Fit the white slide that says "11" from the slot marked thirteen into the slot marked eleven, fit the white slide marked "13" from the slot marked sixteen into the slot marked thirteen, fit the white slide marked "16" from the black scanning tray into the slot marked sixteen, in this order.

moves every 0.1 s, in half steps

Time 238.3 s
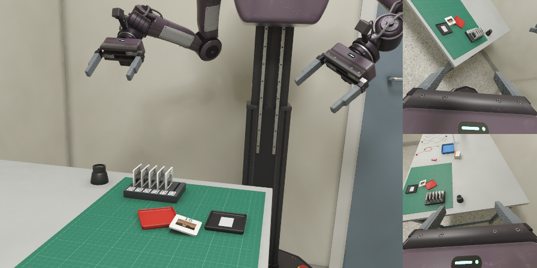C513 R439522495477563426404497528110e504499599 L565526462427567488450459576110e664491526

R501498502 L501498502
R501502502 L501502502
R501510502e500512500 L501510502e499512498
R499522503e499526498 L499522503e499526498
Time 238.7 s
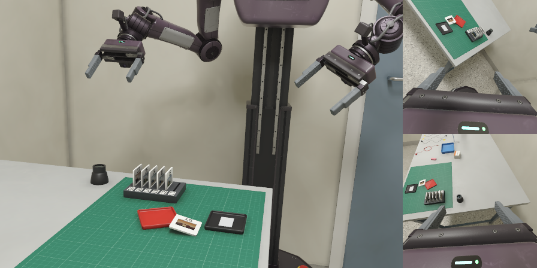C513 R439524495477563426404497528110e504500599 L565528462427567488450459576110e664491526

R499532503e497536499 L499532503e499536498
R501542502e500540500 L501540502e500540500
R501550502e504542500 L501550502e499544503
R501548502e504542498 L501548502e498542501
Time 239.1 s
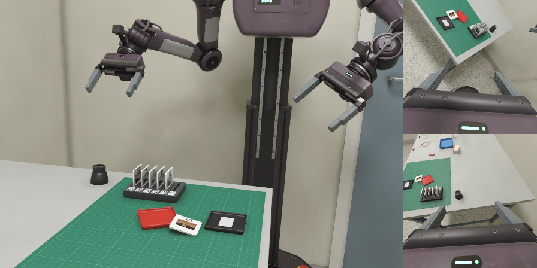C513 R439534495477563426404497528110e505509599 L565539462427567488450459576110e664500526

R501540502e502540499 L501542502e500540500
R501538502e500540500 L501540502e500540500
R499540503e500540500 L499540503e500540500
R499538503e499540498 L499536503e499540498
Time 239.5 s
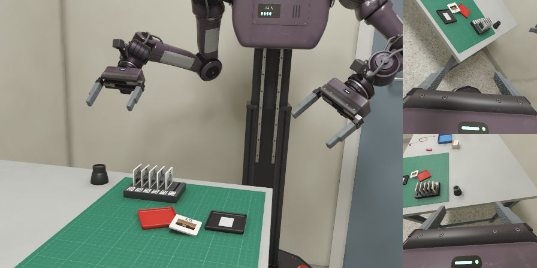C513 R439543496477563426404497528110e505518599 L565548462427567488450459576110e664509526

R501538502e499540498 L501536502e500540500
R501536502e497540499 L501536502e500540500
R501536502e498540501 L501538502e500540500
R499538503e500540500 L501540502e500540500
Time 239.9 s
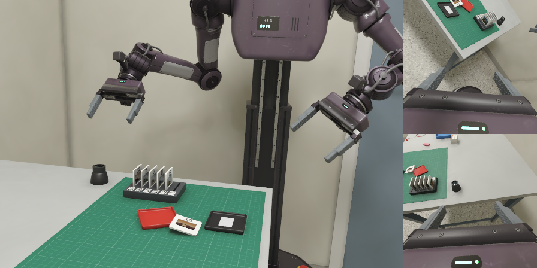C513 R439552495477563426404497528110e505527599 L565556462427567488450459576110e664518526

R499540503e500540500 L501540502e500540500
R501538502e499540498 L499536503e499540498
R501538502e499540498 L499536503e499540498
R501536502e497540499 L501538502e500538500
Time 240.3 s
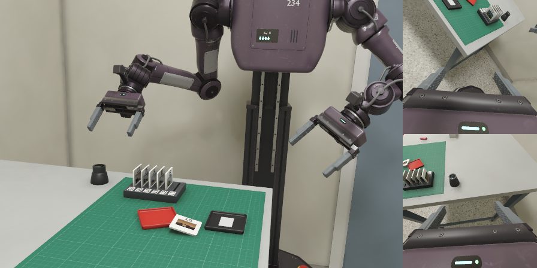C513 R439561496477563426404497528110e505535599 L565565462427567488450459576110e664527526

R501536502e497540499 L501538502e502538499
R499538503e497540499 L501538502e499540498
R499534503e496540500 L501532502e499540498
R501524502e491536500 L501522502e500536496
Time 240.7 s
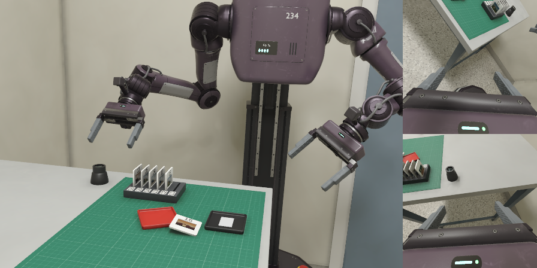C513 R439569496477563426404497528110e505544599 L565573462427567488450459576110e664536526

R501512502e494522501 L501510502e500520496
L500502500
hold
R501500502
hold
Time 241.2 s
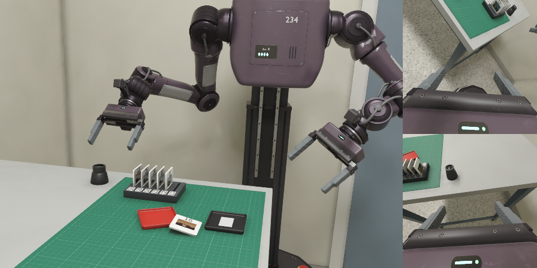C513 R439569496477563426404497528110e504547600 L565574462427567488450459576110e664538526

hold
R514496484505500497460 L485484492505504504500
R528492463512498496460 L468466478511506508500
R540490443518498495460 L453452466516510509500e462494420
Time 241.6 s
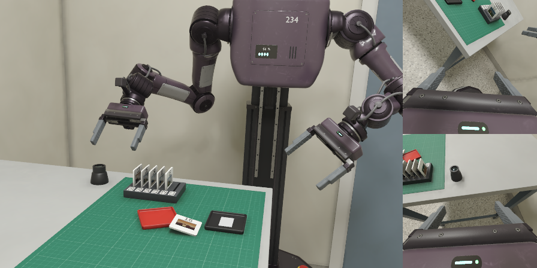C513 R443568490479568430404498527110e499548597 L560569459424564494454453575110e661539520

R550488433521498493500 L445442461518512513500e465474403
R551486434520496494460 L447440460518512513500e470460405
R548486441520496494460 L450442465518512513500e470454414
R543484448518498495460e352464420 L457448471515510512500e472456429
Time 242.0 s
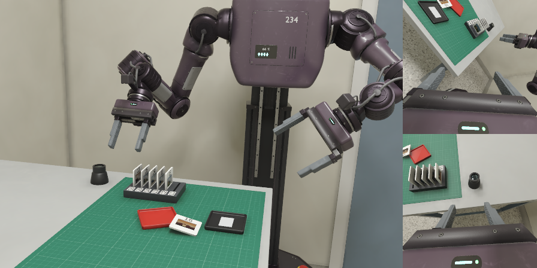C513 R454565475483579440403498524056e477551581 L548556450418556510466438571110e653531500

R534486457514498497460e334420443 L466460475512508510500e476462445
R531492465513498495461e349400442 L472466481511506508500e477466456
R533492464512498493500e378396427 L475468482510506506500e476468458
R532492467512498493500e411406422 L481474485507506505500e479472468
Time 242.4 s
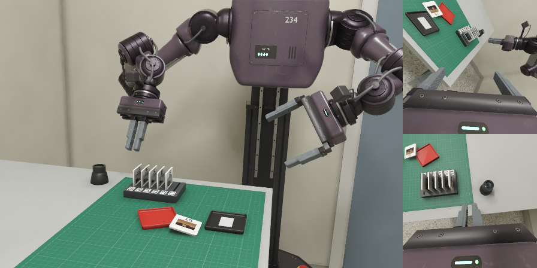C513 R461564466486585449403498523009e445531567 L542549445416551519473431567110e648523490

R528492472511498494500e441422427 L490482489505504504500e487480480
R526492473509498495500e460432428 L492488493502502504500e488486486
R526492473510498497500e472440429 L493488495502502504500
R526490473510498497500e481444431 L493488495504502503500
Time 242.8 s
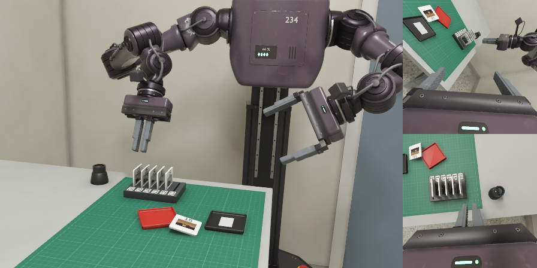C513 R465563460488588455403498522009e435515552 L540547443415548522476429566110e646520486

R526492473509498495500e491450435 L496492497
R526492473509498495500e498454436
R526490473510498497500e500456436 L502498504
R526490473510498497500e506458438
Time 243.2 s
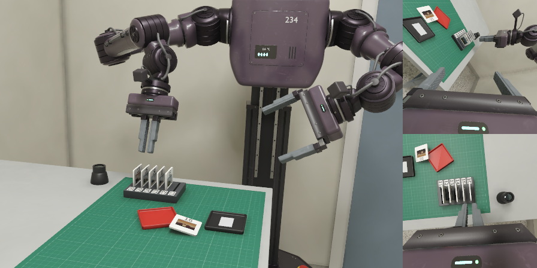C513 R471561453491592462402499521009e433504538 L539546443415548523477428565110e645520485

R527490470510498497500e509462441
R533488460512498496500e520456426
R540486452516498496500e534450410
R534494457514498497500e533460426
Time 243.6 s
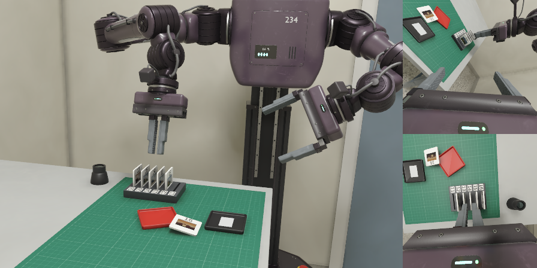C513 R477559445494595471402500520009e437494522 L539546443415548523477428565110e645520485

R523510474508498498500e522474457
R511516492504500498500e513488477
hold
hold
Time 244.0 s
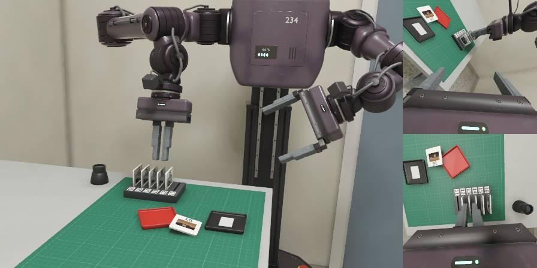C513 R480561441495597475402500520009e440491517 L539546443415548523477428565110e645520485

R503498501
hold
hold
hold
R502496504 L502498504
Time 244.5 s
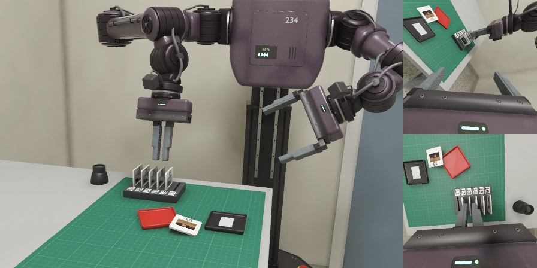C513 R480561441495597475402500520009e440491517 L539546443415548523477428565110e645520485

hold
hold
R502500504 L502498504
R502512504e503500496
R502522504e505494493
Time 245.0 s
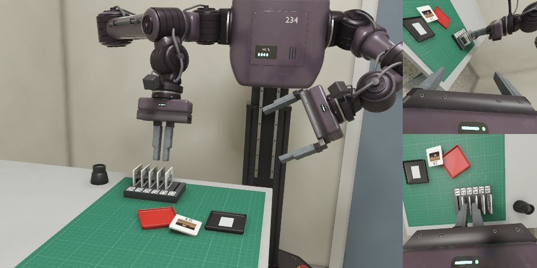C513 R480563441495597475402500520009e440491517 L539546443415548523477428565110e645520485

R502524504e505494493
R502520504e505494493
R501518502e505496493
R501518502e507500492
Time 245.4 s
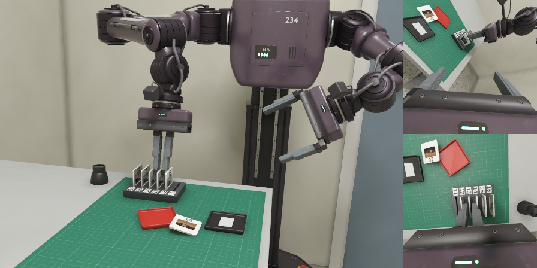C513 R480568441495597475402500520009e440489517 L539546443415548523477428565110e645520485

R502520504
R502520504
R501510502
hold
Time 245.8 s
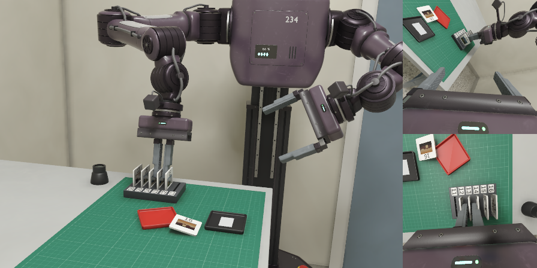C513 R481572441495597475402500520009e440490516 L539546443415548523477428565110e645520485

hold
R501498502500500500491
hold
hold
hold
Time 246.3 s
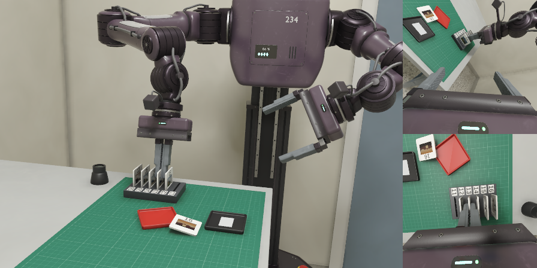C513 R481572441495597475402500520002e440490516 L539546443415548523477428565110e645520485

hold
hold
R501490502
R501476502
R501460502
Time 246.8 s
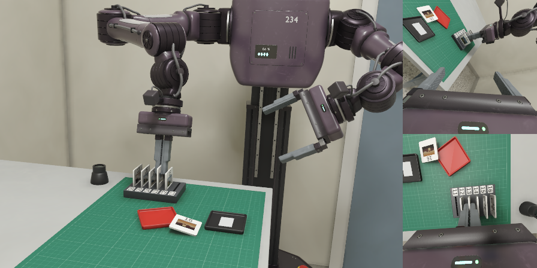C513 R480569441495597475402500520002e440489517 L539546443415548523477428565110e645520485

R502448504e502470495
R510442502e508454489 Le495498496
R521438498e515448481
R534460496e522458473
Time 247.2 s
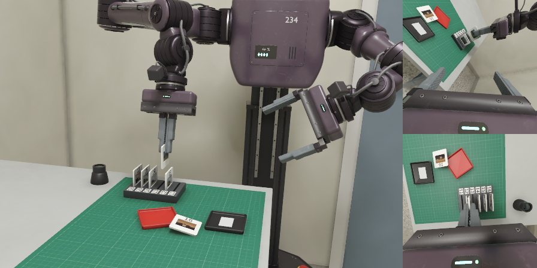C513 R484556440495597474402500520002e441480515 L539546443415548523477428565110e645520485

R542498494e529478464
R537528494
R520544499
R504544503
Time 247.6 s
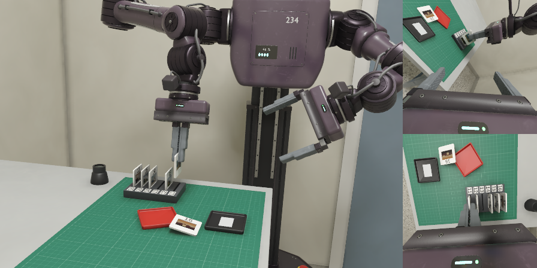C513 R490563439495597475402500520002e445479510 L539546443415548523477428565110e645520485

R499530503
R499514503
hold
R501500502
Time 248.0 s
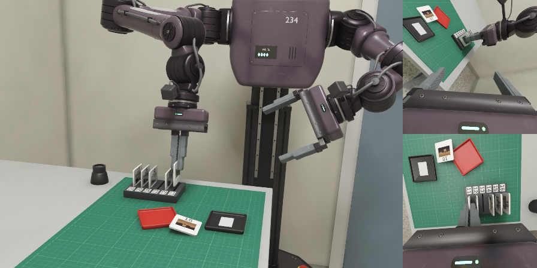C513 R489566439495597475402500520002e445481510 L539546443415548523477428565110e645520485

hold
hold
R501504502
R501510502
R501510502
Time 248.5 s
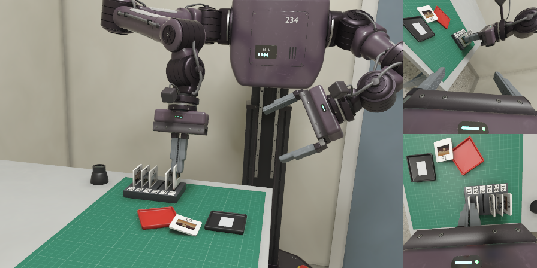C513 R489568439495597475402500520002e445482510 L539546443415548523477428565110e645520485

R501508502498500501500
R502508504
R502508504
hold
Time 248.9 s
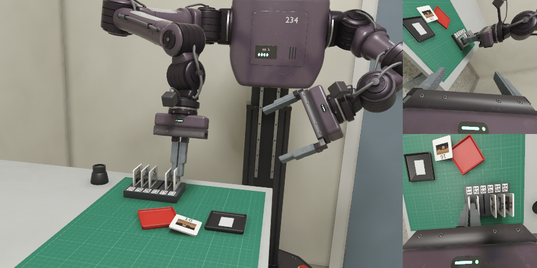C513 R489570439495596474402500520002e445483510 L539546443415548523477428565110e645520485

hold
hold
R501502502
R501506502
R501508502
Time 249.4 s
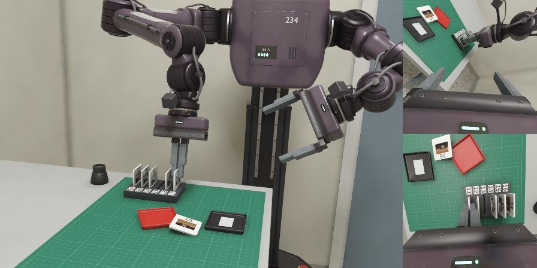C513 R489571439495597474402500520002e445483510 L539546443415548523477428565110e645520485

R501508502500500500510
R501504502500500500507
hold
hold
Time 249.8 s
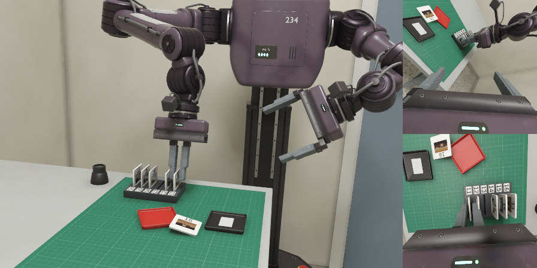C513 R489572439495597475402500520011e445484509 L539546443415548523477428565110e645520485

R501496502
R501480502
R499462503
R497450504
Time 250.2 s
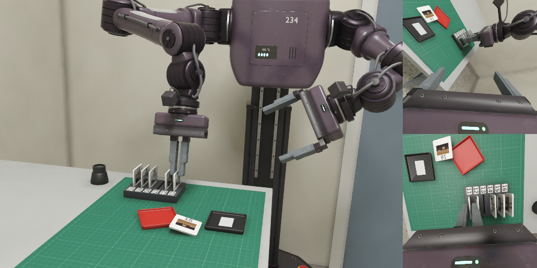C513 R489568439495597474402500520008e445482510 L539546443415548523477428565110e645520485

R491450505
R460462510
R427480516
R415492518
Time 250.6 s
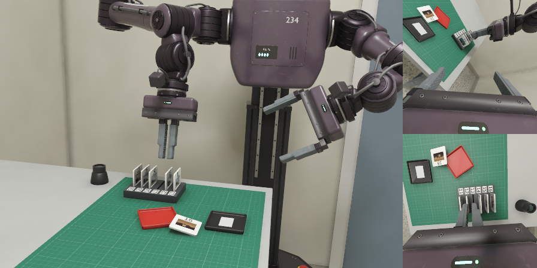C513 R481560441495597474402500520008e440480517 L539546443415548523477428565110e645520485

R419498518e475496543
R444510514
R472518508
R491514505
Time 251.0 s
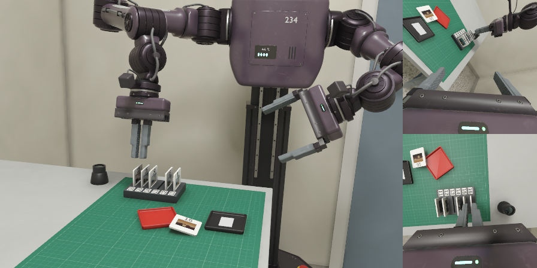C513 R468562444495597474402500520008e436480524 L539546443415548523477428566110e645520485

hold
hold
hold
R501498502
hold
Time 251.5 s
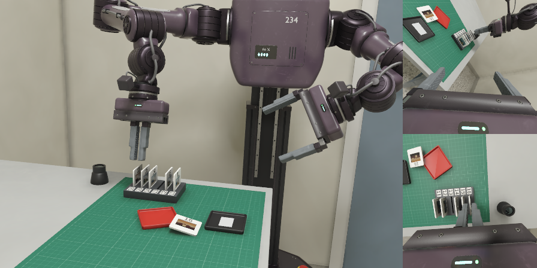C513 R467563444495597474402500520008e435480525 L539546443415548523477428565110e645520485

R501504502
R501510502
R502516504
R502520504
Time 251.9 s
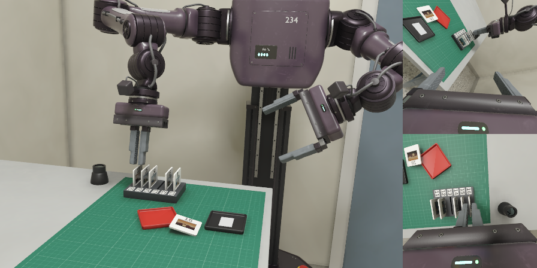C513 R467566444495597475402500520008e435481524 L539546443415548523477428565110e645520485

R501520502
R503518501500500500500
R503518501
R501518502
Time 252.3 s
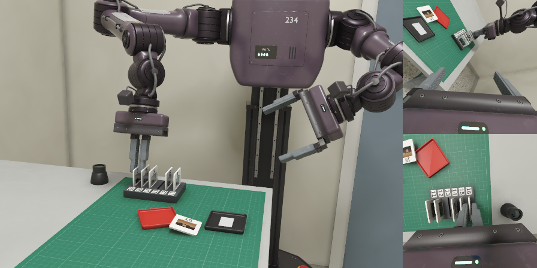C513 R467571444495597475402500520008e436483523 L539546443415548523477428565110e645520485

R501510502
hold
R502498504
R502498504500500500492
hold
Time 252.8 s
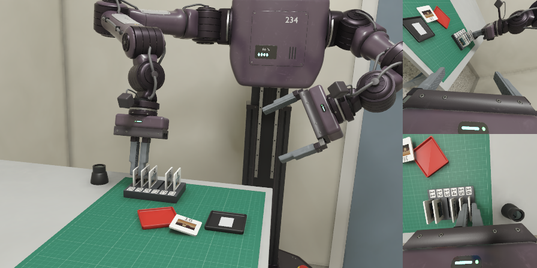C513 R467572444495597475402500520008e436483523 L539546443415548523477428565110e645520485

hold
hold
R501496502
R501482502
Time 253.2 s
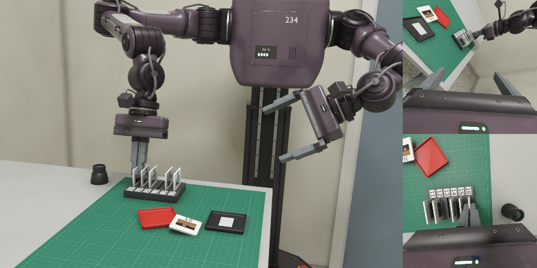C513 R467571444495597475402500520002e436483523 L539546443415548523477428565110e645520485

R501464502
R503448501
R505438502
R524440499
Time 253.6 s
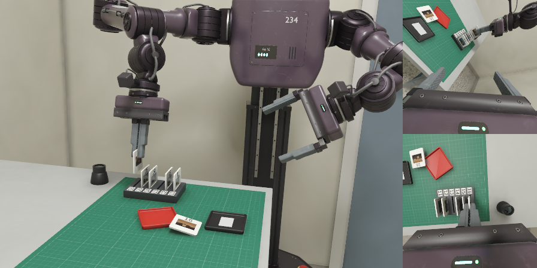C513 R468560444495597474402500520002e435480525 L539546443415548523477428565110e645520485

R544450493
R560480489
R564510489
R542536494e521504466
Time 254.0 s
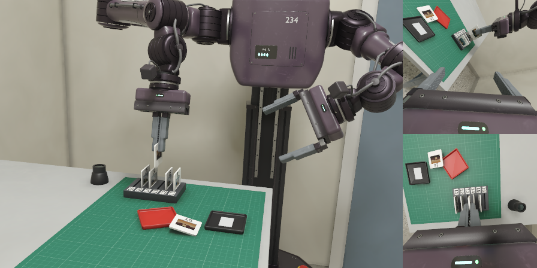C513 R480558441495597475402500520002e440479517 L539546443415548523477428565110e645520485

R513550500
R501540502
R500526504
R500512504
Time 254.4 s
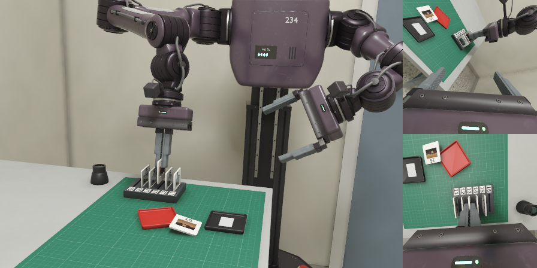C513 R481566441495597475402500520002e441481516 L539546443415548523477428566110e645520485

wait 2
R501498502
hold
R501504502
R500510500
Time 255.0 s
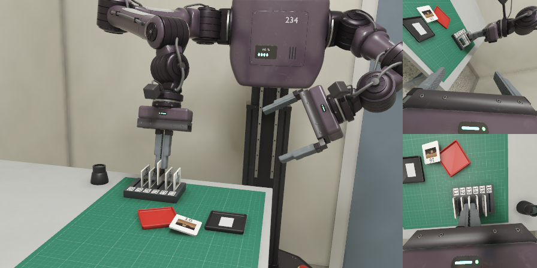C513 R481567441495597475402500520002e441481516 L539546443415548523477428565110e645520485

R501510502
R501508502
R501506502
R501506502
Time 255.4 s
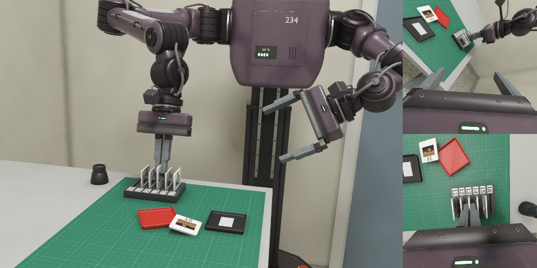C513 R480569441495597475402500520002e441482515 L539546443415548523477428565110e645520485

hold
hold
hold
R501504502 L501484502497500504460
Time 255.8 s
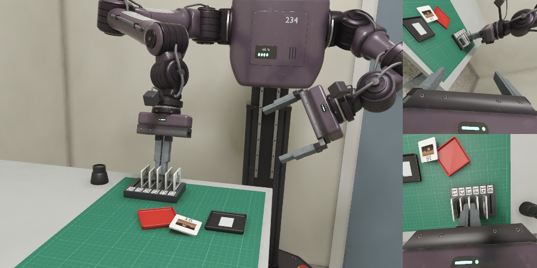C513 R480570441495597475402500520002e441482515 L539546443415548523477428565110e645520485

R501508502 L501472502494500506460
R502508504 L501478502495500503460
R502506504500500500510 L501492502498500501460
R501504502500500500507 L503498501500500500460
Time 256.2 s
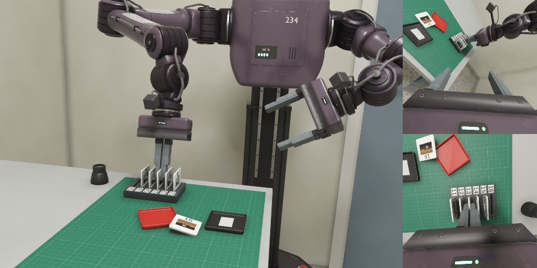C513 R480571441495597475402500520002e441483515 L539542443414546521479430568085e646519485

L502500504500500500460
L501498502500500500463
L501498502
hold
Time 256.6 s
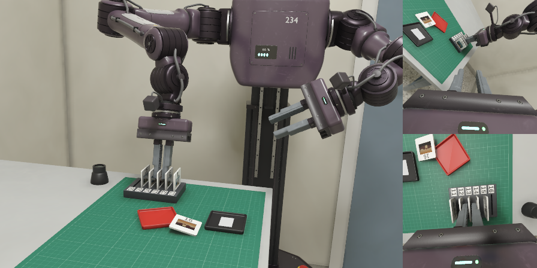C513 R480572441495597475402500520008e441483515 L539542443414546521479429567027e646519485

R501494502
R501478502
R503462501
R503452501
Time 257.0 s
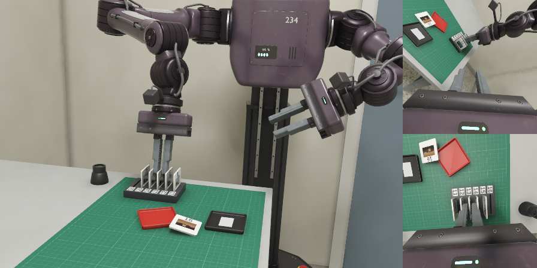C513 R481568441495597475402500520008e441482515 L539542443414546521479429567026e646519485

R505450493498500501540
R514464459492500502540
R523482424486500503540
R528494408484500504540
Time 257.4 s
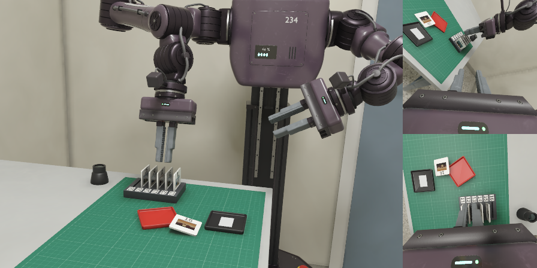C513 R482560434494595471402500520008e444480511 L539542443414546521479429568026e646519485

R531498404484500504540e552498443
R534498405481500503529
R532498406480500504500
R529506410481500503500
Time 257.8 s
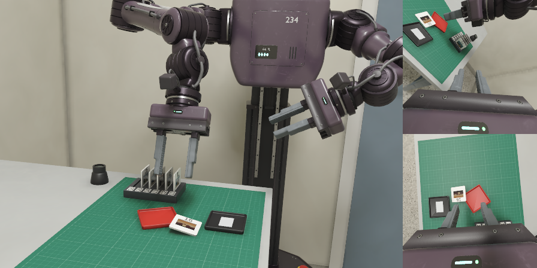C513 R490560410491590457402500520048e455480500 L539542443414546521479429567026e646519486

R527518414484500504500
R520536435486498503500
R513550461490498503500
R505550484494500501500
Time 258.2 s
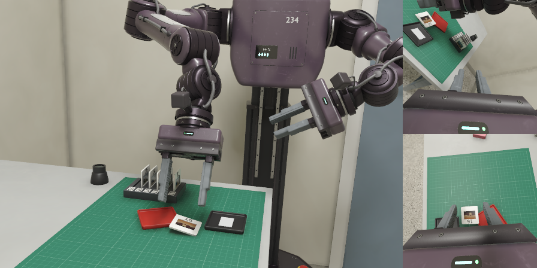C513 R494568395490586450402499519058e465486493 L539542443414546521479429567026e646519486

R502538495
R500520500
R500506504
hold
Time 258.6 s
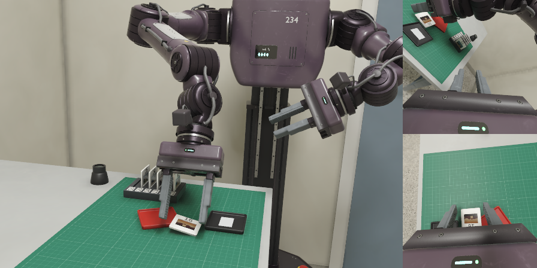C513 R495573394490585448402500519058e466489492 L539542443414546521479429567026e646519486

R499498503
hold
R500502504
R499506507
R498518505
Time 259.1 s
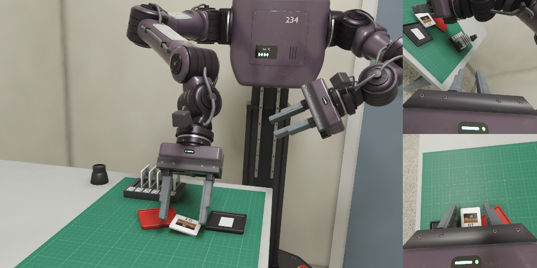C513 R495574395490585448402500519058e466489492 L539542443414546521479429567026e646519486

R499528503
R502522504
R501508502
R499500503
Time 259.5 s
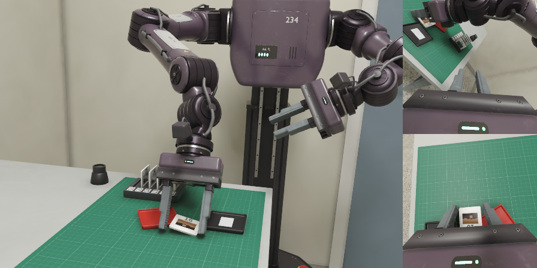C513 R495579395490585448402500519058e467492492 L539542443414546521479429567026e646519486

hold
hold
R501500502500500500488
hold
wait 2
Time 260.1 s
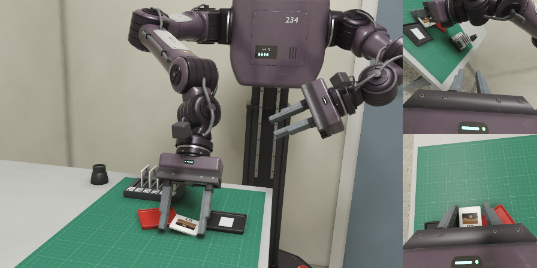C513 R495579395490585448402500519057e467492492 L539542443414546521479429567026e646519486

hold
hold
R501498502
R499486503
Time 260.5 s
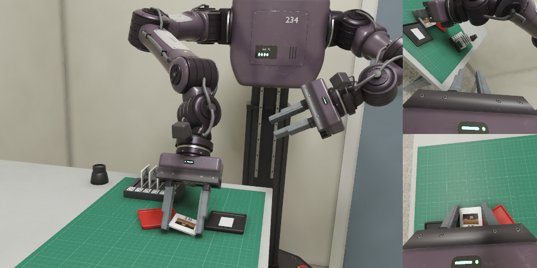C513 R495579395490585448402500519049e467492492 L539542443414546521479429567026e646519486

R500470504
R504448507498496501500
R508434511494490501500
R513438520489480501500e463464520
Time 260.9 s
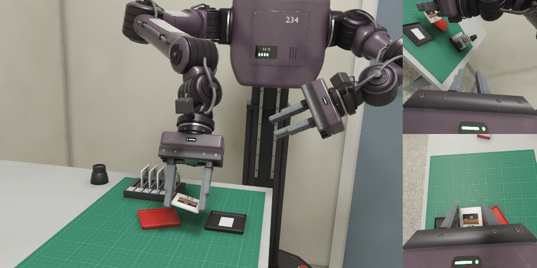C513 R495569396491584446401500516049e463487494 L539542443414546521479429567026e646519486

R520454530486472503500e457474530
R522464534484468504497
R522468534484466504500
R524466533483466502500
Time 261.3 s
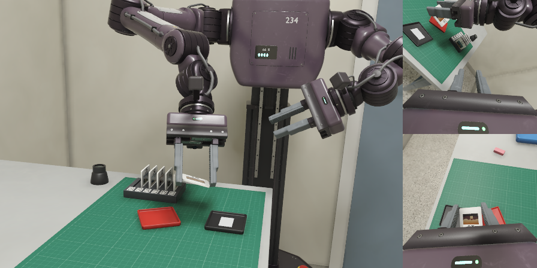C513 R501559403505576435401497489049e452482502 L539542443414546521479429567026e646519486

R525468534483468502500
R525466534482468505500
R525468534482466505500
R525468534483466502500
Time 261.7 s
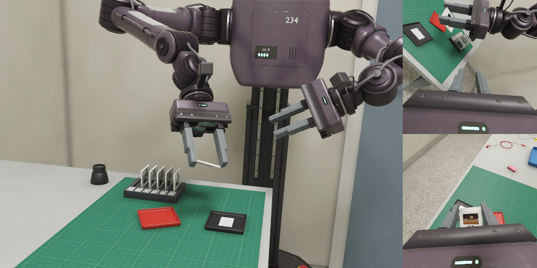C513 R506552411520567429407491465049e443481512 L539542443414546521479429567026e646519485

R524466537483466502500
R524468537484466504500
R526468536484468504500
R526468536483468502500e484496529
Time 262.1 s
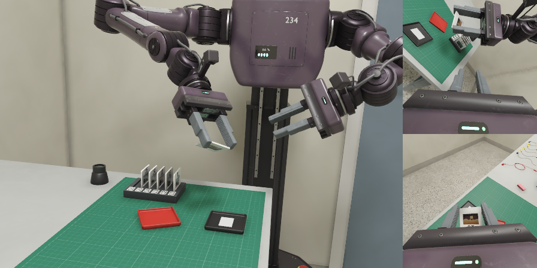C513 R512545419537559428419483444049e437481521 L539542443414546521479429567026e646519485

R526468536483466502500
R525468539482466505500
R526468541482468505500 L500496500
R525466539483468502500 L494476489498502501500
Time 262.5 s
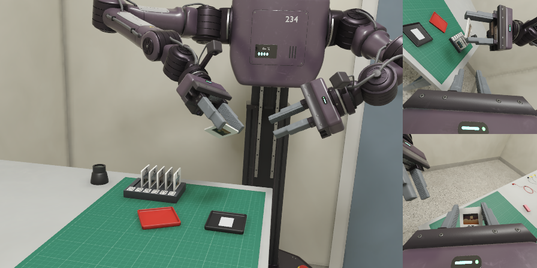C513 R516539426551552431433473431049e434480529 L539542443414546521479429567026e646519485

R525468539483466502500 L489452479496502502500e482470474
R522470538484468504500 L478432471497502504500e478454466
R521472536486470503500 L471428466497500504500
R518478529489476501500 L465456480496500502500
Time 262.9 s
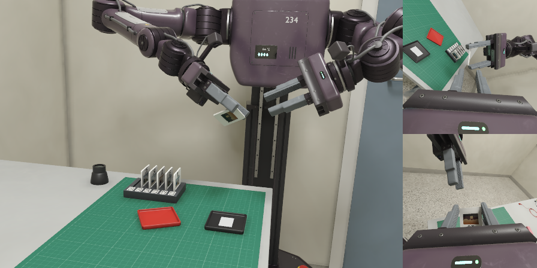C513 R522532435567544441454461420049e431480535 L533528435413545521481431569026e641511479

R513484520492484502500 L463490499
R508490511496492502500 L479502502
hold
hold
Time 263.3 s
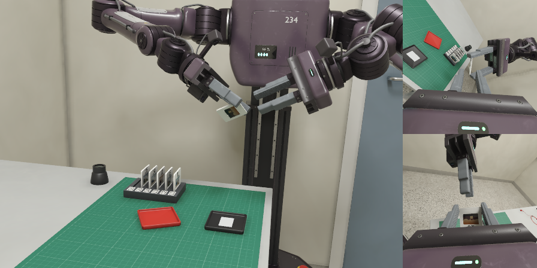C513 R523531436570544443459459418049e431480536 L529528435413545521481431570026e637510477

L502498504
hold
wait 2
L502498504
hold
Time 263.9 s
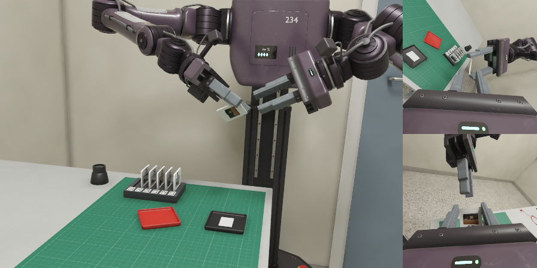C513 R523531436570544443459459418049e431480536 L529528436413545521481431570026e637510477

hold
L489504506497500499500
L477510508496500497500
L471512509496500497500
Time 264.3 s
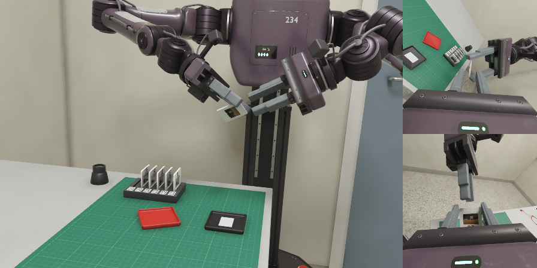C513 R523531436570544443459459418049e431480536 L525529436414546520480432571026e636510477

L471512509496500497500
L473512510496500497500
L481508508496498497500
L491504505
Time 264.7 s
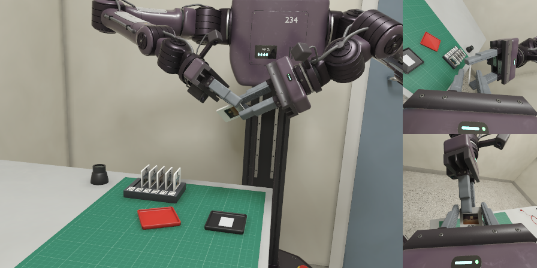C513 R523531436570544443459459418049e431480536 L520532438415549519479434572026e632511476

L499500503
hold
L504498503500500500474
hold
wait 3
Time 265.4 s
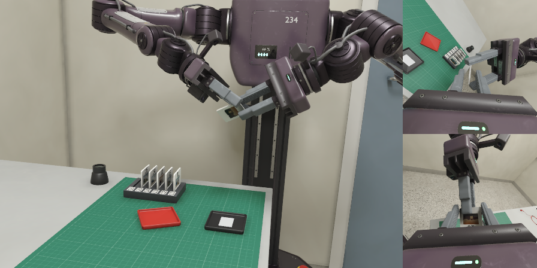C513 R523531436570544443459459418049e431480536 L520532438415549519478434572018e632511476

hold
hold
hold
hold
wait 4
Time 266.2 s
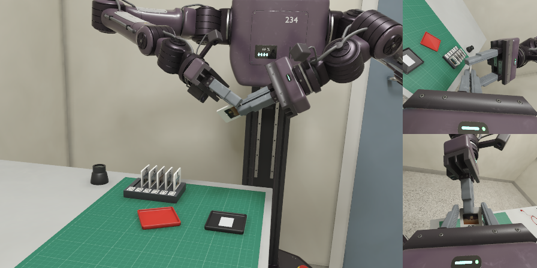C513 R523531436570544443459459418048e431480536 L520532438415549519479434572002e632511476

hold
R501498502498500501517
hold
hold
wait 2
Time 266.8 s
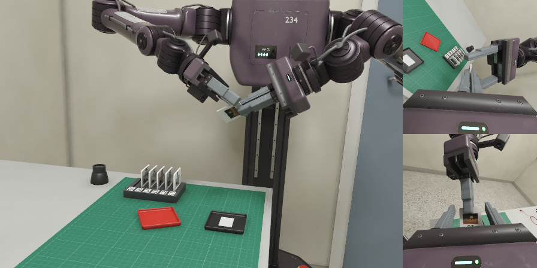C513 R523531436570543443459459419065e431480536 L520532438415549519478434572002e632511476

hold
R496494509
R481486519
R467476531
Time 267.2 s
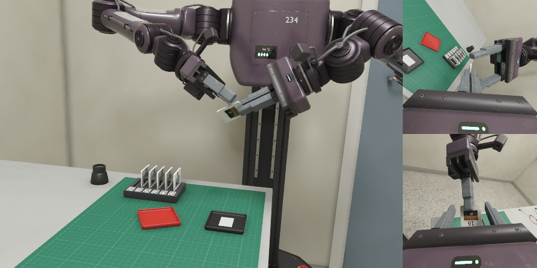C513 R519529439570543443459459419065e430481539 L520532438415549519478434572002e632511476

R455470539
R457470539
R468476530
R480488517503500496460 L502502499498502505500
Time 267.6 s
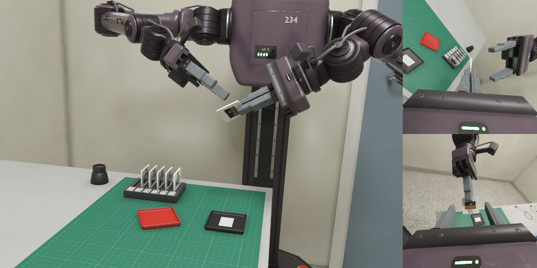C513 R511524446570543443459459419065e428483553 L520532438415549519478434572002e632511476

R489502506508500489500 L499506498496502514500
R488512499511498483500 L495510498494504523500
R485518501515498476500 L491510500494506531500
R480520501517500473500 L488512499493506533500
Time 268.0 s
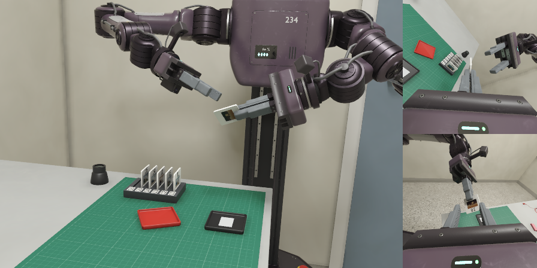C513 R507527446576537447454474415034e428484554 L518534437408533521494435576002e633516479

R479520502517498473500 L487512500491506534500
R480520501516498471500 L488512499490506537500
R479520500518500470500 L491514500490508537500
R479520500518500470500 L491514500492508536500
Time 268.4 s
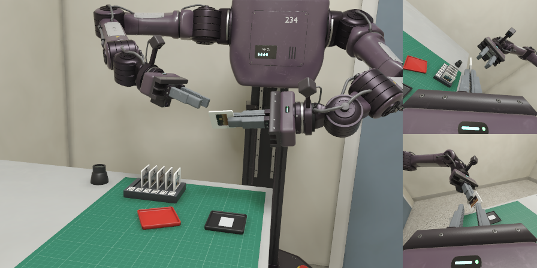C513 R502531446584526452451497413025e428485553 L515538436403508525515442580002e630523481

R479518500518498470500 L491514500491506534500
R479518500516498471500e502504470 L489512501491506534500
R479518500517500473500 L492512502493506533500
R479518500517500473500 L494510501493506529500
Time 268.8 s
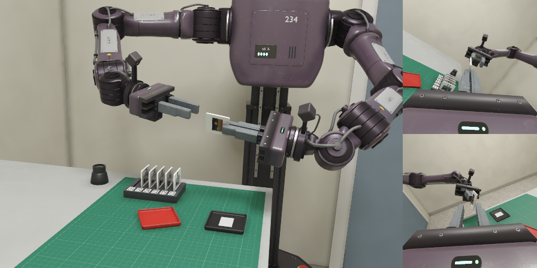C513 R498535445588515456454517413025e428486548 L513541436405487529531452582002e622524481

R478520500518498470500 L496506502493504522500
R481518499516498471500 L499502503497502511500
R489516497516500474500
R505510493512500480500 L504496503
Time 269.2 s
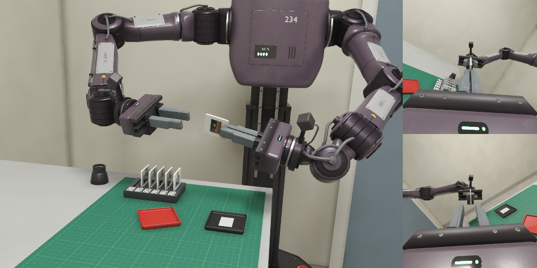C513 R493540444591500458461539417025e430492542 L512542436407479531537458582002e617523480

R523504488506500490500
R526500489503500496500
R515498494
hold
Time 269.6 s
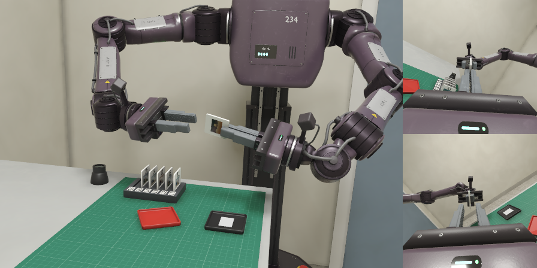C513 R497541442591498458463542417025e431494539 L512542436407479531537457582002e617523480

L500498504499500503500
hold
L504498503500500500500
R511498499
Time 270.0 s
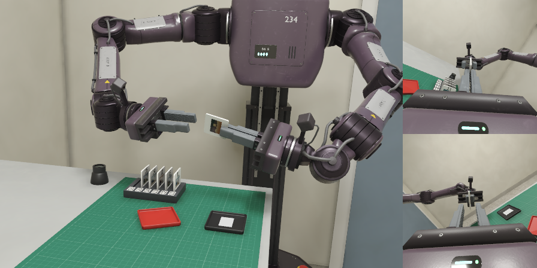C513 R497541442591498458462542417025e431494539 L512542436407478531538458583002e616523480

R524498494
R535496488
R539496484 L502498504
R537496485
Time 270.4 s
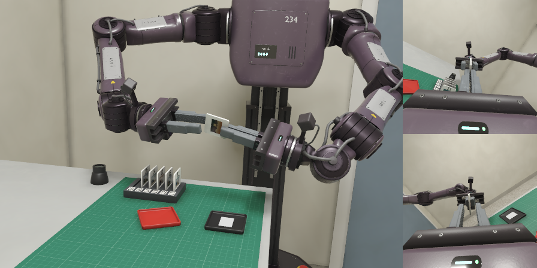C513 R504540438591498458463542417025e432495535 L512542436407478531538458583002e617523480

R533496489
R522496495499500503500
R511498499
hold
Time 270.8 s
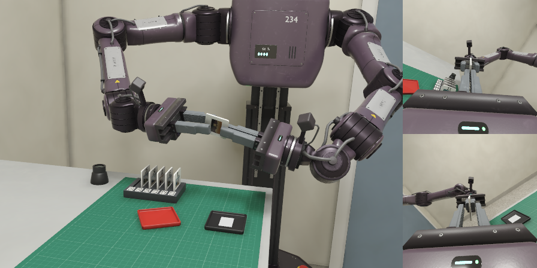C513 R508540437591499458462542417025e433495533 L512542436407478531538458583002e617523480

hold
R501498502500500500474
hold
hold
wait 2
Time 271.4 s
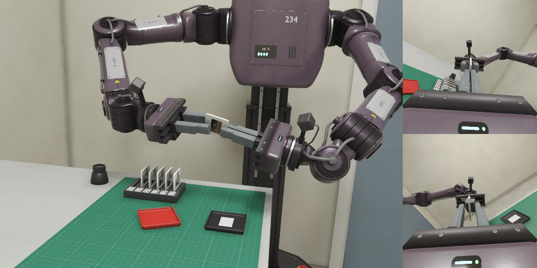C513 R507540437591499458462542417016e433495533 L512542436407478531538458583002e617523480

hold
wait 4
L502498504500500500518
hold
hold
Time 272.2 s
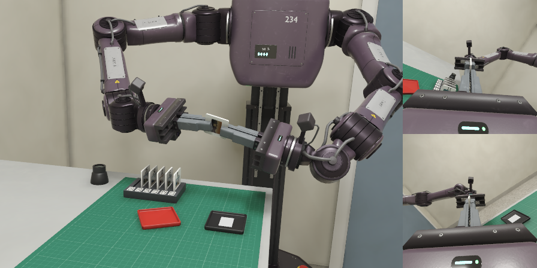C513 R507540437591499458462542417002e433495533 L512542436407478531538458583002e617523480

hold
hold
hold
L515500499
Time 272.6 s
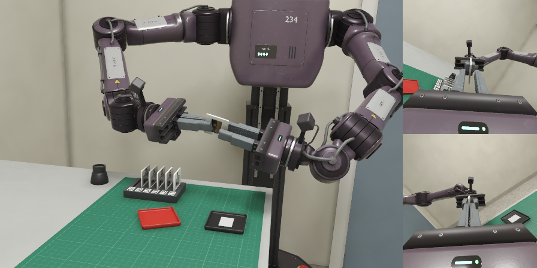C513 R507540437591499458462542417002e433495533 L512542436407478531538458583020e617523480

L535504493
R501498502504504503500 L553510485496500497500
R494502501509508509500 L565514482490500494500
R485506501514512513500 L558514485485500488540
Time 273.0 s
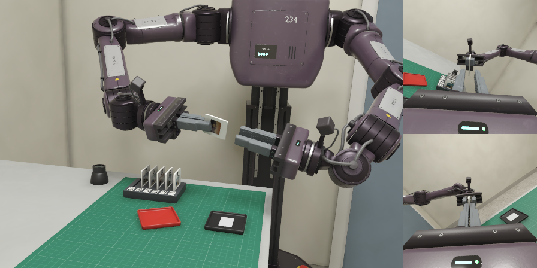C513 R507540437589503455459543420002e432494535 L522544432407482532536460584020e622521479

R477510503518516517500 L539510493480498483540
R473510505522518520500 L521508498481498485540
R472512506523518522500 L513504500485500488540
R471512504524518524500 L509504500491500491540
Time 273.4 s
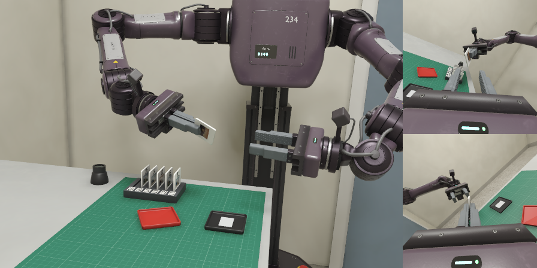C513 R501543437581523446443548434002e429488543 L528547431405497532532468589048e628516478

R472512503524518524500 L505500502496500497537
R472512503523520522500
R472510506523520522500
R470510507523518522500
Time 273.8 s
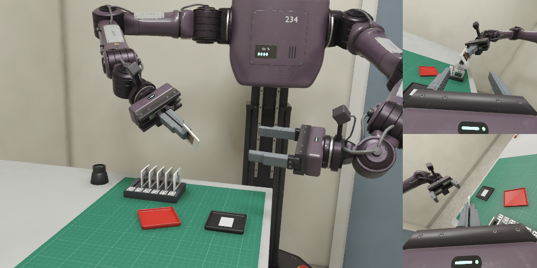C513 R494546438567545441426547452002e428485549 L528547431405498532531469590085e629516478

R470510507523518522500
R472510506523520522500
R472510506523520522500e502482483 Le492500497
R471510509525518521500
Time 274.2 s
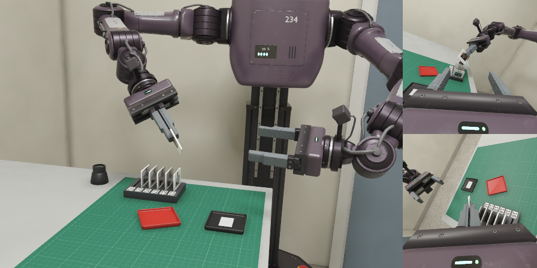C513 R487549439551563442414542469002e428483549 L528547431405498532531469590085e629516478

R468508508525518521500
R468510508524518524500
R471510509524520524500
R471508509523520522500
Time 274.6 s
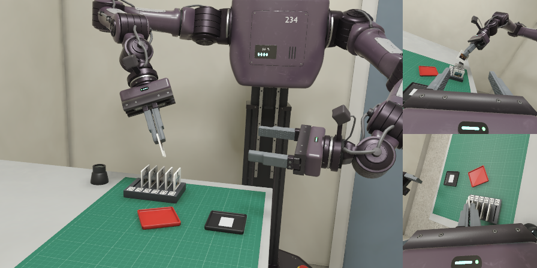C513 R479552441529582450405529492002e429479543 L528547431405498532531469590085e629516478

R471508509523518522500
R470506511523518522500
R470508511523520522500
R470510511523520522500
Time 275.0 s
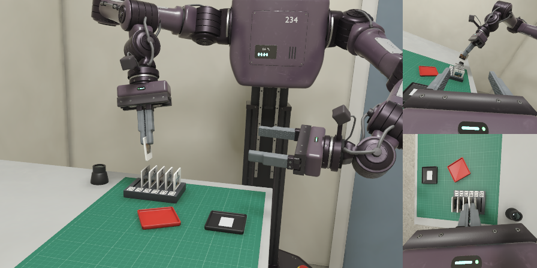C513 R472554443508592463401513510002e432475533 L528547431405498532531469590085e629516478

R474514511522516520500
R481528508515512515500
R492548506506506508500e514502470
R498550505
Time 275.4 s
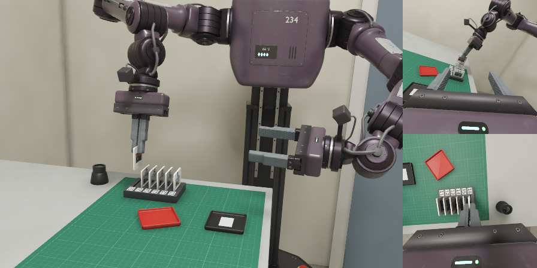C513 R467561444495596474402500520002e436473525 L528547431405498532531469590085e629516478

R502536504500500500500
R503520501
hold
hold
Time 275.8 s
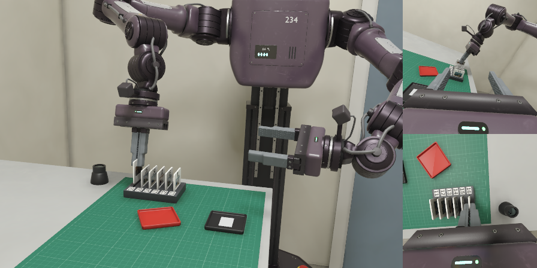C513 R467566444495596474402500520002e437474524 L528547431405498532531469590085e629516478

hold
hold
hold
R501502502
R501508502
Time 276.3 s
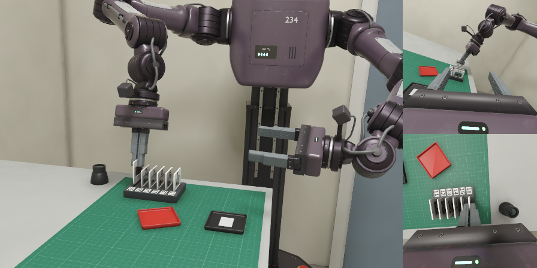C513 R467567444495596474402500520002e437475524 L528547431405498532531469590085e629516478

R501508502501500502500
R501506502
R503508501
R502508504
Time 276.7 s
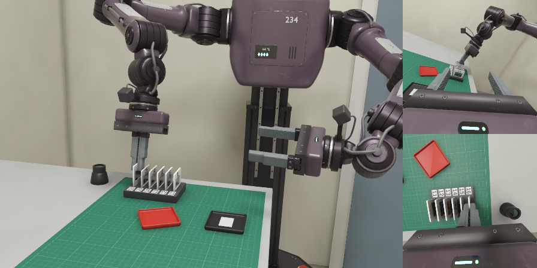C513 R467569444494597475402500520002e437475522 L528547431405498532531469590085e629516478

hold
R503498501
R503498501
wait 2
R501502502
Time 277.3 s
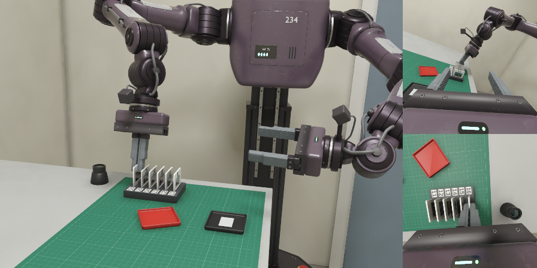C513 R467570444495597474402500520002e437475522 L528547431405498532531469590085e629516478

R501506502
R501508502
R501506502500500500510
R502504504500500500507
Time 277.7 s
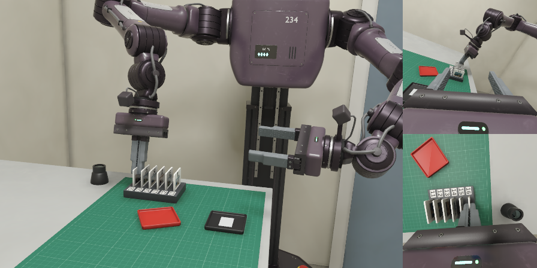C513 R467571444495597474402500520002e437476522 L528547431405498532531469590085e629516478

hold
hold
hold
hold
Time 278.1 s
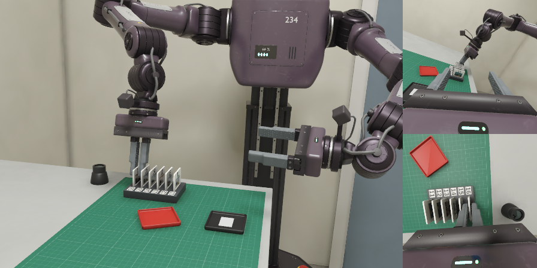C513 R467572444495597475402500520008e437476522 L528547431405498532531469590085e629516478

R503494501
R503480501
R501464502
R502452504
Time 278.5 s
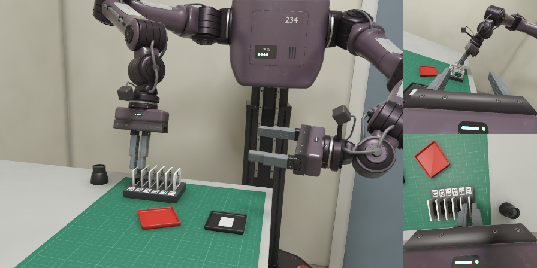C513 R467567444495596474402500520008e437475523 L528547431405498532531469590085e629516478

R504446507498500501540
R509440522488500504540
R514436540479500507540
R515438549474500507540
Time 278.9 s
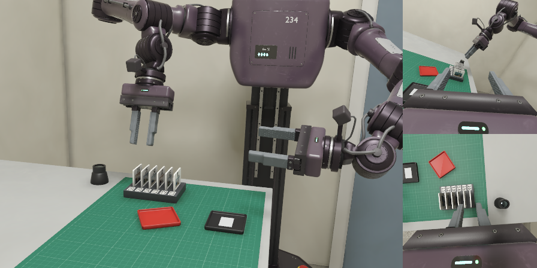C513 R469554450492593464402499520035e433473532 L528547431405498532531469590085e629516478

R515446546475500509540
R513460534480500506528
R509474522487500505500
R506486511
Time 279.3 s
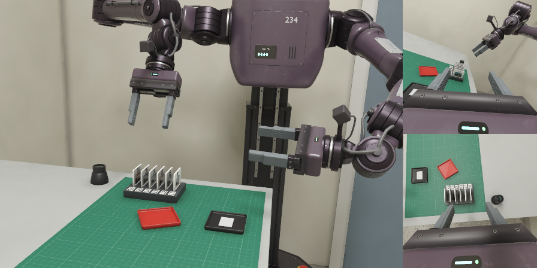C513 R471546456488587451402497520070e430476543 L528547431405498532531469590085e629516478

hold
hold
R502498504
hold
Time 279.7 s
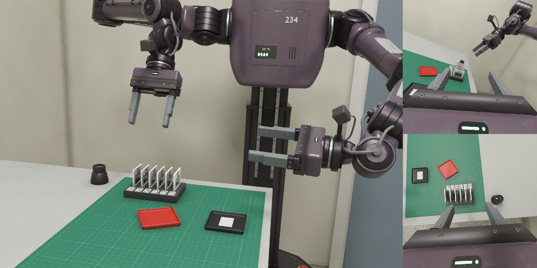C513 R471546456488587452402497520070e430476543 L528547431405498532531469590085e629516477

hold
hold
hold
hold
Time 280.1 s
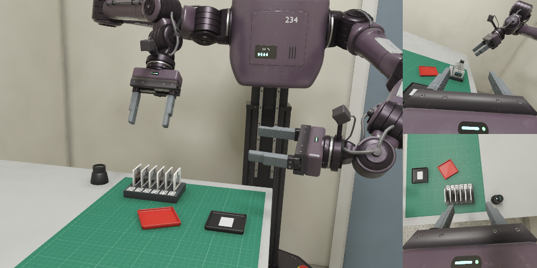C513 R471546456488587452402497520070e430476543 L528547431405498532531469590085e629516477

hold
hold
hold
hold
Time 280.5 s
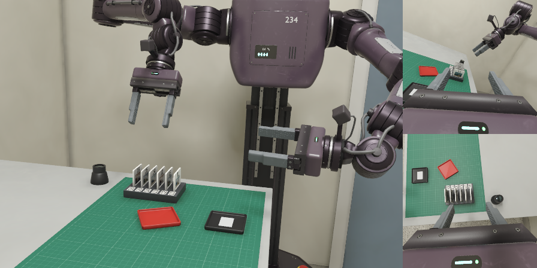C513 R471546456488587452402497520070e430476543 L528547431405498532531469590085e629516477

done
